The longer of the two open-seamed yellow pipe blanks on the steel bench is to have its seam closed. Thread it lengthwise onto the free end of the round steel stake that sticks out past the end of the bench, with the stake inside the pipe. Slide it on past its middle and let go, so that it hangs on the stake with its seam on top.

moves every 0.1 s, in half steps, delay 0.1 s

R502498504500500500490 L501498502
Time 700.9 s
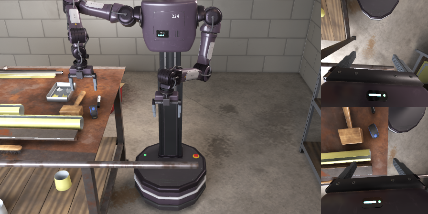C531 R397710639500600500600500494110e381616707 L504729603500600500600500495110e554702674

R496500502500498500500 L503498501498500501500
R492500502501494502500 L503498501496502500500
R480502502501486502500 L503500501493504499500
R466506501502478504500 L502500499488506500500
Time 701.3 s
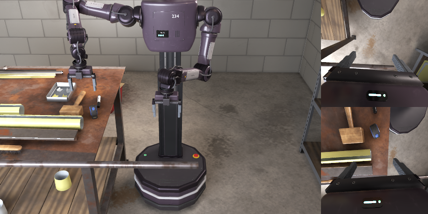C531 R395710639500600501600500498105e381616707 L504729603500600498600500494110e555702674

R455508502503472505500 L502498499485508502500
R450510500503468505500 L501498497483510502500
R447510499503466505500 L501498497482510501500
R447512499503466505500 L502498499482508501500
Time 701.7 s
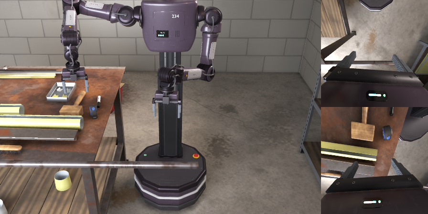C531 R385712639496600503598503521100e381616706 L504729602499599486599499487110e559703676

R450514500504466507500 L502498499483508502500
R453514501504466507500 L503498496483510502500
R453514498504466507500 L501498497483510502500
R455516497506466506500 L501498497483510502500
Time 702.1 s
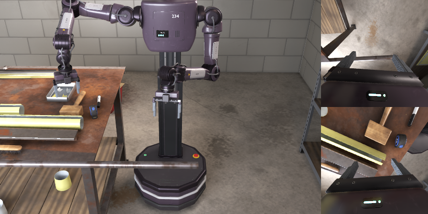C531 R374715639492600504590506543100e380618704 L504728602497597475598498481110e566704677

R456518499506466506500 L501496497481510503500
R457518501504468507500 L501496497481510503500
R458518498504468507500 L500498500484510504500
R461520499507468508500 L500496500484510504500
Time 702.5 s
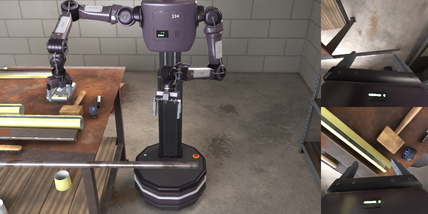C531 R363720638486599505574507567100e379622702 L504728600492592461596497473110e575703677

R462522498507468508500 L501496497482510505500
R462524498505468509500 L501496497482510505500
R464524497506468511500 L501498497482508505500
R469526497506468511500 L499496498482508505500
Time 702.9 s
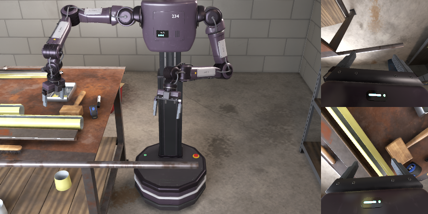C531 R353726637479598506554507584100e379628700 L503728600485585450594496466110e584702677

R470526496506468511500 L499496498482510505500
R470528499507468512500 L500496500485510506500
R471530498508468514500 L499494498485510506500
R475532496506470515500 L499496498485510506500
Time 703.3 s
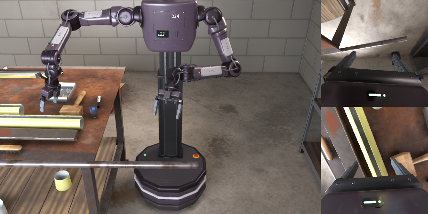C531 R346733635469595504531506595100e379634699 L503727599478578441592496460110e594697673

R478532494505472513500 L502498499489506504500
R481528495505474513500 L501498502493504504500
R487522498503480510500
R493512499501486506500 L501498502498502501500
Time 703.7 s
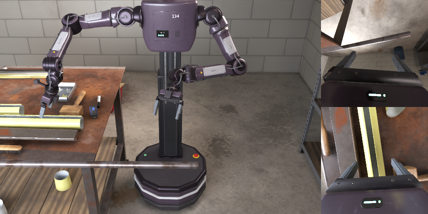C531 R341740634460592501510503599100e379639697 L502727599473572437590495456110e600693670

R496504502500492504500
R501500502501498502500
hold
R503498501
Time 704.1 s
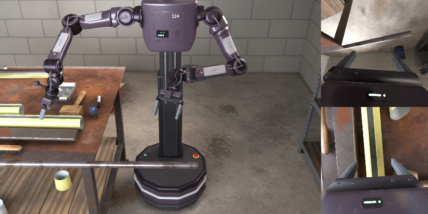C531 R340741634457591500506502600100e379640698 L502726599472572436590495456110e600693670

hold
L502498504
hold
R505496504
R505494504
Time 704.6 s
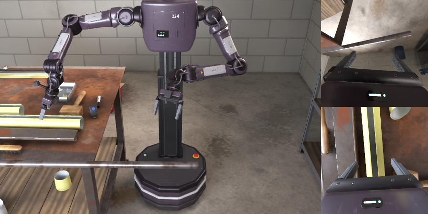C531 R340742634458591500506502600100e380640697 L502726599473572436590495456110e600693670

hold
hold
hold
R498504501499500498500
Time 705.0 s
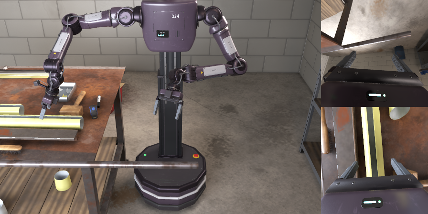C531 R340741634458591500506502600100e379639698 L502726599473572436590495456110e600693670

R494512501500500496500
R488524502501500493500
R482536501498498492500
R479544500499500494500
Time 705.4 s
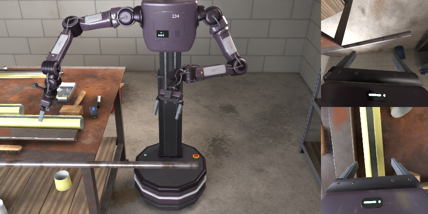C531 R339744634461592500506502600100e380642697 L502726599473572436590495456110e600693670

R480548502500500496500
R483546502
R486540503
R489532501
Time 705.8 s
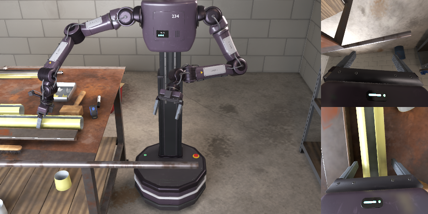C531 R333757634465594500505502600100e382651694 L502726599473572436590495456110e600693670

R491524500499500503460
R495516503499500503460
R499508503500500500460
R499502503
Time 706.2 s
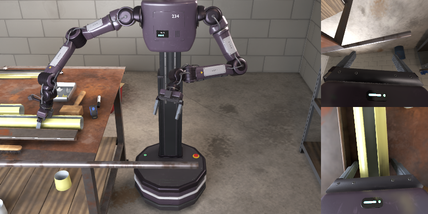C531 R331762633464593500505503600099e384656692 L502726599473572436590495456110e600693670

R499500503500500500460
R501500502498500501460
R501500502499500503490
R501500502501500502490
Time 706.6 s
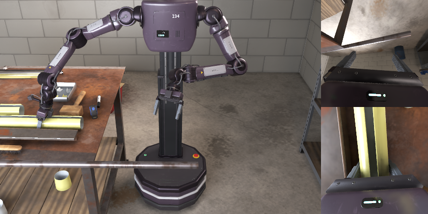C531 R331762634464593499505503600072e384657691 L502726599473572436590495456110e600693670

R501500502500500500490
hold
hold
L501498502499502498500
L501498502500504496500
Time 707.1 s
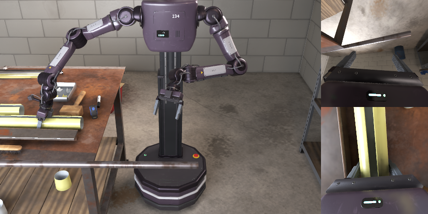C531 R331762633464593500505503600072e384657691 L502726599473572436590495456110e600693670

R501494502499500503500 L499496503501508493500
R499486503500500504500 L497494504502514492500
R499466503500500509500 L497492504501516490500
R499442503500500512500 L502494504502516487500
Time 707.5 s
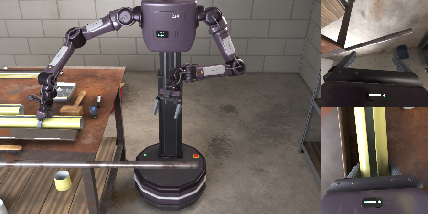C531 R331761633463593500505502600072e384656692 L501726599472574439585490449110e598695672

R499420503500500512500 L505492504502518487500
R503408501500498509500 L503492505500518488500
R511412499501494506500 L500492504499518487500
R522424495502488504500 L499494503499518487500
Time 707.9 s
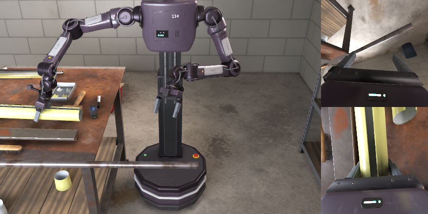C531 R331744634458591500505503600072e380645696 L501724599471578444576483437110e594698676

R536446491502478504500 L500494500499516487500
R548468487503472505500 L500492500499516487500
R557482487505468504500 L499490503498518488500
R560486485504466503500 L500492504498518488500
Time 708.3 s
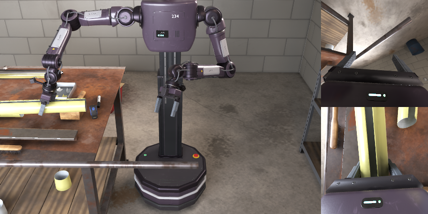C531 R340735631458591494486500599072e379634699 L501723599472580447565475428110e588701677

R562490484502466504500 L501492502497516486500
R564490483503468505500 L501492502497516486500
R562488484503468505500 L500490500495516487500
R562488484502466504500 L498490501496516489500
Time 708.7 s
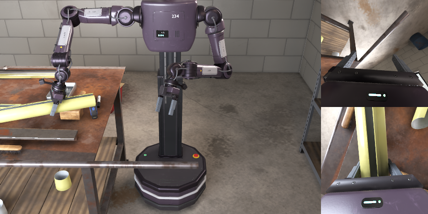C531 R354734627460591486460497592072e379629700 L500721599474582449551467421110e583702677

R563490486502466504500 L501492502495518487500
R565490485501466506500 L500492504495518487500
R564488483501466506500 L499490503493516488500
R564488483501468506500 L500490500493516488500
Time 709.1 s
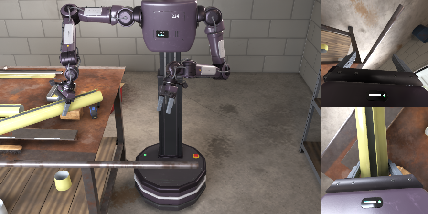C531 R367733623464590477436494577071e379627700 L499719599476582449537459417110e580702676

R564490483500468504500 L500490500491518489500
R564490483498466505500 L498490501491516489500
R562488484498466505500 L501490502491516489500
R563488486498468505500 L500490500492516490500
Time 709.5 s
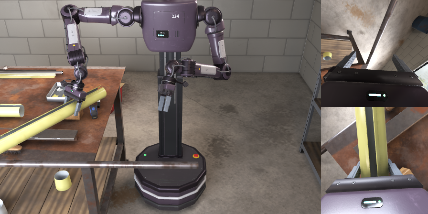C531 R381731619469590470418491556071e379628700 L499718599477581447522451416110e581701673

R565490485498468505500 L498490501491516491500
R566490484498468505500 L498490501490516490500
R566488482498468505500 L500490500488516491500
R564488483497468506500 L498488501489516492500
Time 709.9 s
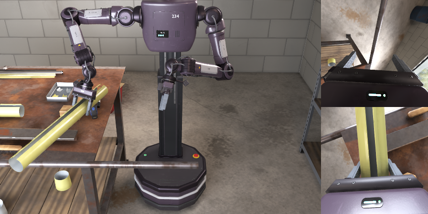C531 R395730615476590464406487532071e379631699 L498716598476579444507444418110e583700669

R565490485497466506500 L500488500489516492500
R565490485496466505500 L498488501489516492500
R565490485496468505500 L498488501487516493500
R565488485496468505500 L496488502488516495500
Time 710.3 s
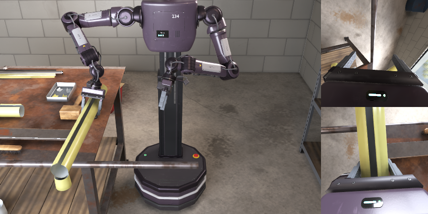C531 R409729611483589458401484505071e379637698 L497713598474576440493437423110e588696663

R566488484496466505500 L497488499486516496500
R567490486495466503500 L497488499486516496500
R567488486493468504500 L497488499486516496500
R566488487493468504500 L496488502486516496500
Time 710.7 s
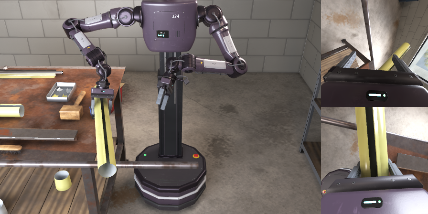C531 R423727607493589454404481478071e380645696 L496711597469570436482430431110e596687655

R565490485495468503500 L496486502485516497500e532444459
R566490484494466501500 L496486502486516499500e531442460
R567488486494466501500 L497488499486516499500e526446469
R566488487494468501500 L496488500487516501500
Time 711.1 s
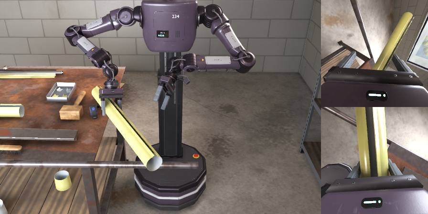C531 R437726604503588452415477453071e383653692 L495708597462564433472423443110e604675646

R566488487494468501500 L495486503487516501500
R567488488493468499500 L497488504487514501500
R562488488493470499500 L499492503489508501500
R554490491493474499500 L501494502494504501500
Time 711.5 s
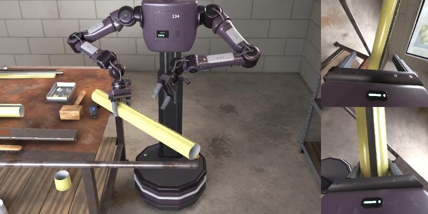C531 R452725601513587453431474433071e387661686 L494706597455557431467418454110e608666642

R539492492495482498500
R526494497496490497500
R513494499496496497500
R505494502496498497500
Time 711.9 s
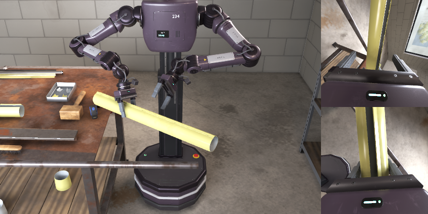C531 R459724599518587454440473425071e390665682 L494706597454556431466417456110e608665641

R502494504498498496500
hold
hold
R503494501
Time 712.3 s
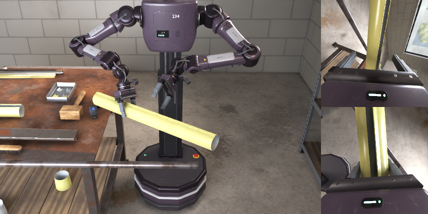C531 R459724599519587454441473424071e390665682 L494706597454556431466417456110e608665641

R503494501498500496500
hold
L503498505
hold
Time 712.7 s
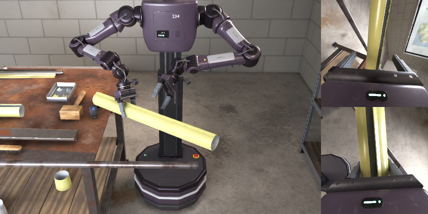C531 R459724599519587454441473424071e390665681 L494706597454556431466417456110e608665641

hold
hold
L497504495
L490512485497502499500
L481520474496502497500
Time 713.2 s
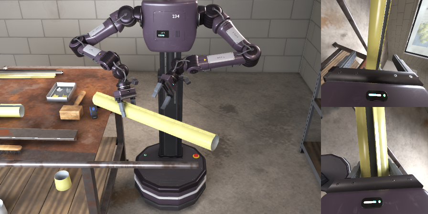C531 R459724599519587454441473424071e390665681 L493706596454556431466417456110e608665641

L473528464496500497490
L471532459498500496500
L471532456
L474530462
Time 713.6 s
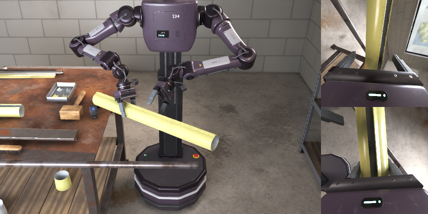C531 R459724599519587455441473424071e390665681 L488712588455555430464417458110e601667638

L479528466e466504484
L483522473
L487516480498500501460
L493510488500500500460
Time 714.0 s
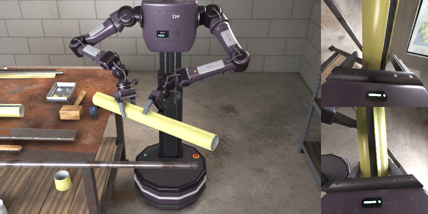C531 R459724599519587455441473424071e390665681 L482719580455555430464417458100e594668635

L496504493500500500460
L501500497500500500460
L503498501500500500490
L503498501498500501490
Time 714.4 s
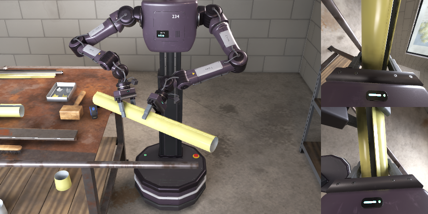C531 R459724599519587454440473424071e389664682 L481721578455555430464417458068e592669634

L503498501498500501490
hold
hold
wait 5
R504498503501498502540
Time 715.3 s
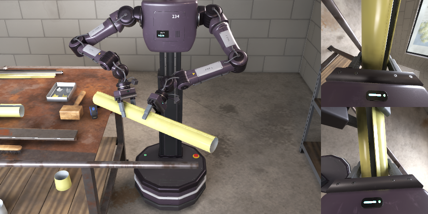C531 R459724599519586454440473425071e389664682 L481721578455555430464417458068e592669634

hold
hold
hold
L500494504500500500500
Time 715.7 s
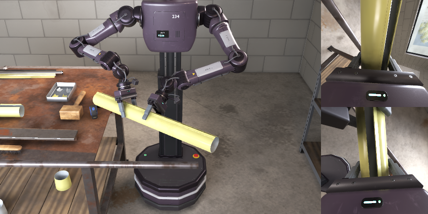C531 R459724599519587454441473424087e390665681 L481721577455555430464417458069e592669634

hold
hold
hold
R501492506
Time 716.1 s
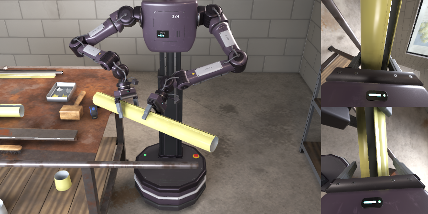C531 R459724599519587454441473424110e390665681 L480721577455555430464417458069e592669634

R498482513
R494462522
R488440532
R485430538 L506496503
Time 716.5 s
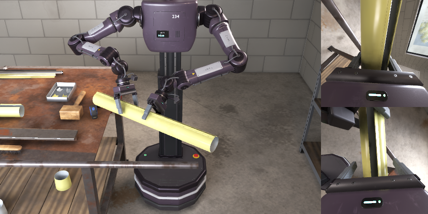C531 R458718602519587454441473424110e388662682 L481721577455555430464417458069e592669634

R486428540 L513498502500498500500
R491440533 L528502501500496500500
R494460522503498501500 L546504500502494499500
R498478513 L564510499504494498500
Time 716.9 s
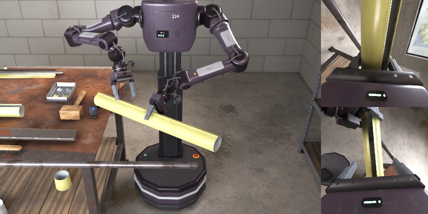C531 R455705609519587454441473424110e383652686 L483721577456555429465417457069e594669635

R503490505 L579514498504492498500
L593518499502488499500
L600518499504488498500
L603520500504488498500e556478531
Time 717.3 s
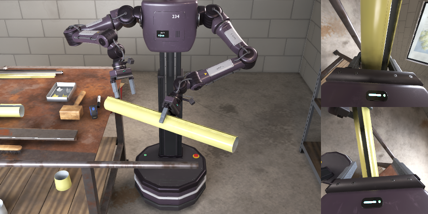C531 R454702610519587455442474423110e383651685 L503726576463558428467419452069e605667640

L603524500504488498500e554476532
L601526501504490498500e550478536
L599526502504490498500e546480538
L599528502502490499500e541480537
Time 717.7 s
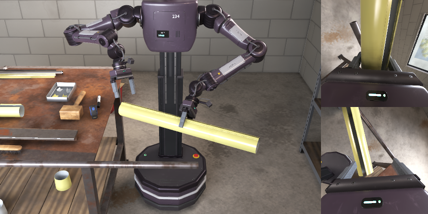C531 R454702610519587455442474423110e383651685 L525731576469561427470421446069e617662648

L601528501502492499500
L601528501503492496500
L599530502503490496500
R499498503 L599530502504490498500
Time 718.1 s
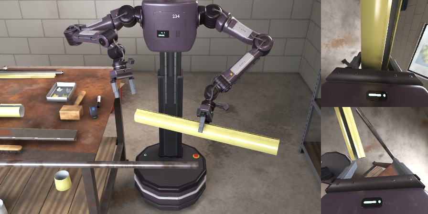C531 R455702610519587455442474423110e383651685 L548739576474563427473423443069e626657657

L598530500504490498500
L597530501502492499500
L598530500502492499500
L598532500504490498500e510488515
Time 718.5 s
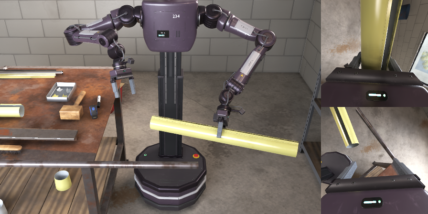C531 R454702610519587455442474423110e383651685 L570746576479565427477424439069e631654664

L595532498504490498500e507490508
L595532498502492499500e504496507
L596532495502492499500
L597534494504490498500
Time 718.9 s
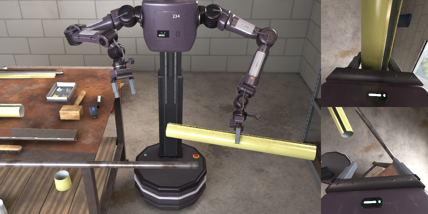C531 R455702610519587455442473423110e383651685 L591754575484567427481426436069e633652667

L595534493504490498500
L594534492504490498500
L593534487504488498500
L590534480505486497500
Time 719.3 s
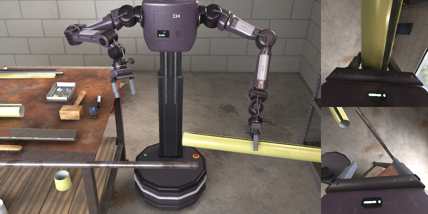C531 R455702610519587455442473423110e383651685 L613763572490569429486428432069e633654668

L585532471505486497500
L574530464506484499500
L560526455506482499500
L540518453506484499500
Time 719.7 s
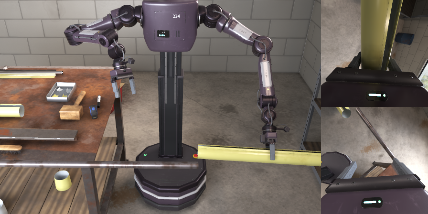C531 R455702610519587455442473423110e383651685 L631771565498573431494431427069e628661662

L523510455504486498500
L512504464504490498500
L503498476504494498500
L499492487502496499500
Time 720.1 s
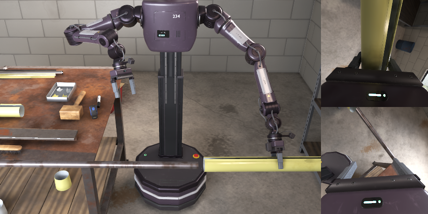C531 R455702610519587455442473423110e383651686 L636775555504575434500434425069e618668654

L496494497
hold
hold
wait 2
R495500503 L495492503
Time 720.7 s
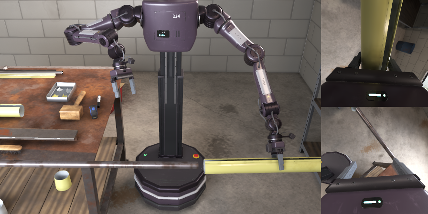C531 R455702610519587455442473423110e383651686 L636775554505576435501435424069e616669652

R494500501 L495490503
R495500503 L496492502
hold
hold
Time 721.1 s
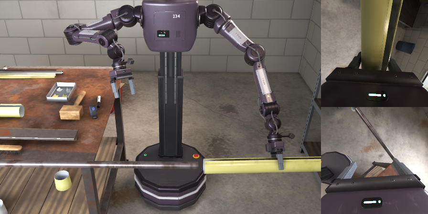C531 R454703610519587455442473423110e383650686 L635774554505576435501435424069e616668652

hold
L493492504
L485492506497500499500e506490499
L476490506
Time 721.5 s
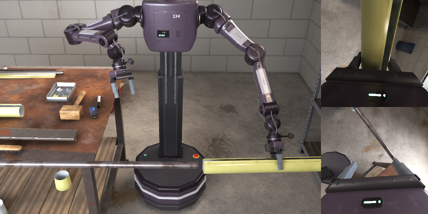C531 R454703610519587455442473423110e383650686 L635774554505576435501435424069e617668652

L467492507
L462492505
L461494503
L460494502
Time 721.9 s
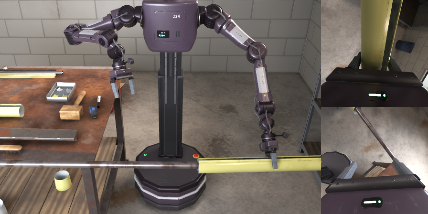C531 R454703610519587455442473423110e383650686 L629774555506575434501434425069e619666653

L457494501
L459494500
L456496499
L452496497498502501500
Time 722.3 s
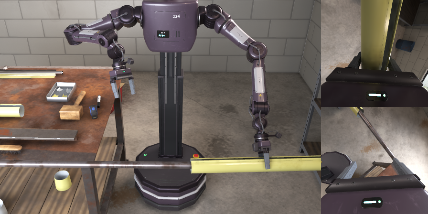C531 R454703610519587455442473423110e383650686 L619774554506575434501434425069e619666653

L450494496498504501500
L443494497500504500500
L436496496500504500500
L429496496
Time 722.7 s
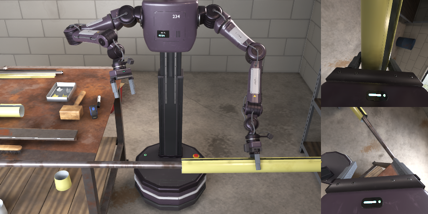C531 R454703610519587455442473423110e383650686 L607774553505575434499434425069e617666651

L426494498501502502500
L419494499501504502500e478504480
L416496501e474506478
L412496503e471510480
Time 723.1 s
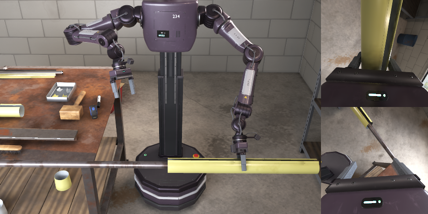C531 R454703610519587455442473423110e383650686 L590773552503575434498434425069e613668648

L410496502
R499498503 L407494501498502501500
L403496506
L404496508498502501500
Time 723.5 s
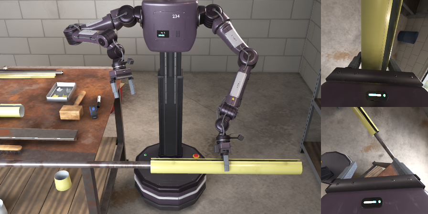C531 R454703610519587455442473423110e383650686 L570773552503575434498434425069e607671645

L404496508
L404496505498500501500
L403496506496500502500e444516481
L403496506
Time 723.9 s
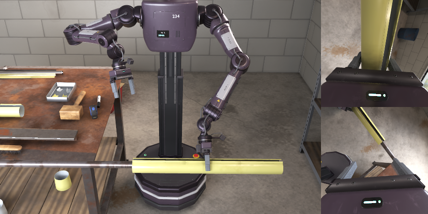C531 R454703610519587455442473423110e383650686 L551773552503574433498433426069e597675641

L407494506
L414496506498502501500
L428498506
L443500504
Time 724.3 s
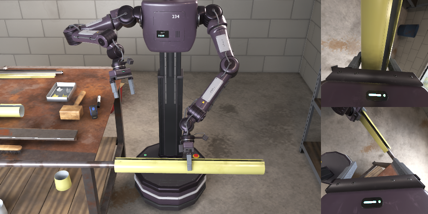C531 R454703610519587455442474423110e383650686 L528774553502573432497432427069e583679638

L456502504
L472500504
L486498503
L495498503
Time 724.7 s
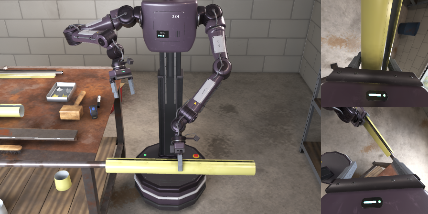C531 R453703610519587455442474423110e383650686 L519775553502573432498432427069e574681638

hold
hold
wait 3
L505494502
hold
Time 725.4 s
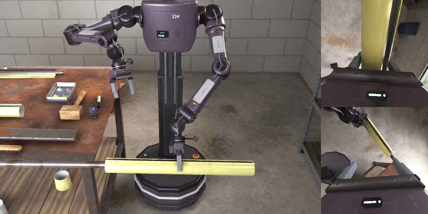C531 R454703610519587455442474423110e383650686 L518775553502573432498432427069e573681638

L504496503
hold
hold
L502500504499498498510
L502506504499498498508
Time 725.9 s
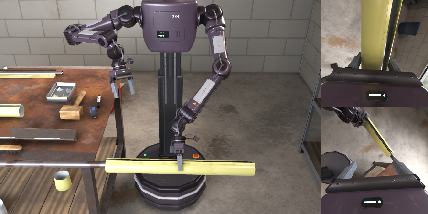C531 R454703610519587455442474423110e383650686 L519775553502573432498432427069e574681638

L500506504
L500504504500500500513
L502504504
L503504501500500500532
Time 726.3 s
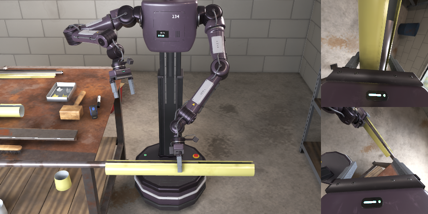C531 R454703610519587455442474423110e383650686 L519777554503573432498432427079e572682639

hold
L502500504
hold
hold
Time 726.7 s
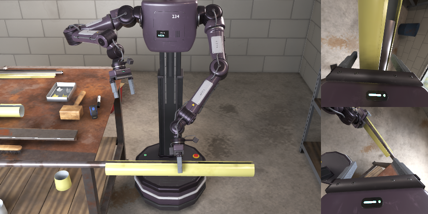C531 R454703610519587455442474423110e383650686 L519778554503573432498432427109e571682639

hold
L502496504
L501488511
L502478520
L502464533
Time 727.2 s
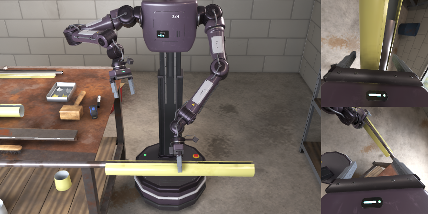C531 R454703610519587455442474423110e383650686 L518777555503573432497432427109e572682639

L501448547e554484498
L499440556e555482500
L500440557e550486504
L499440556
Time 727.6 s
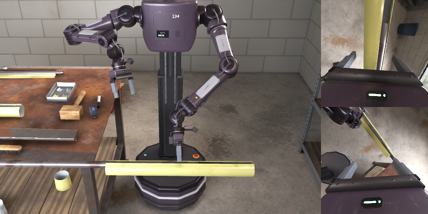C531 R454703610519587455442474423110e383650686 L518768562503573432498432427109e584679639

L499444551
L500460537
L501474522
L502486512
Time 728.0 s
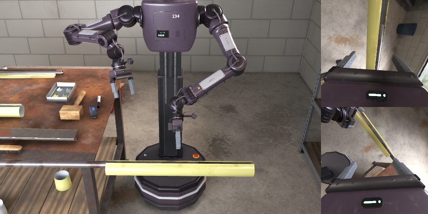C531 R454703610519587455442474423110e383650686 L518756574503573432497432427109e593677641

hold
L501500502
hold
hold
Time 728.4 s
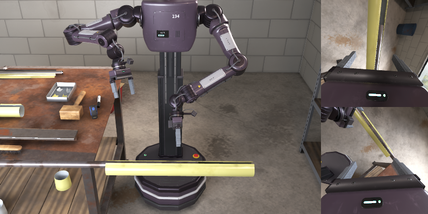C531 R454703610519587455442474423110e383650686 L518754576503573432497432427109e594677641

hold
L501500502
hold
L501500502
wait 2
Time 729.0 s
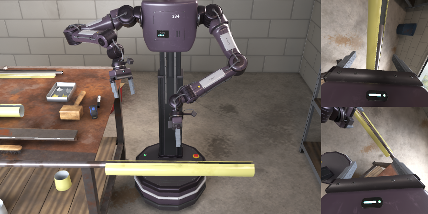C531 R454703610519587455442474423110e383650686 L518754576503573432497432427109e594677641

hold
hold
hold
hold
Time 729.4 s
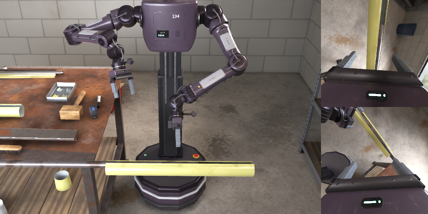C531 R454703610519587455442474423110e383650686 L518754576503573432497432427109e594677641

hold
hold
hold
hold
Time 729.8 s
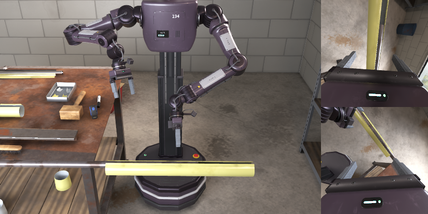C531 R454703610519587455442474423110e383650686 L518754576503573432497432427109e594677641

done
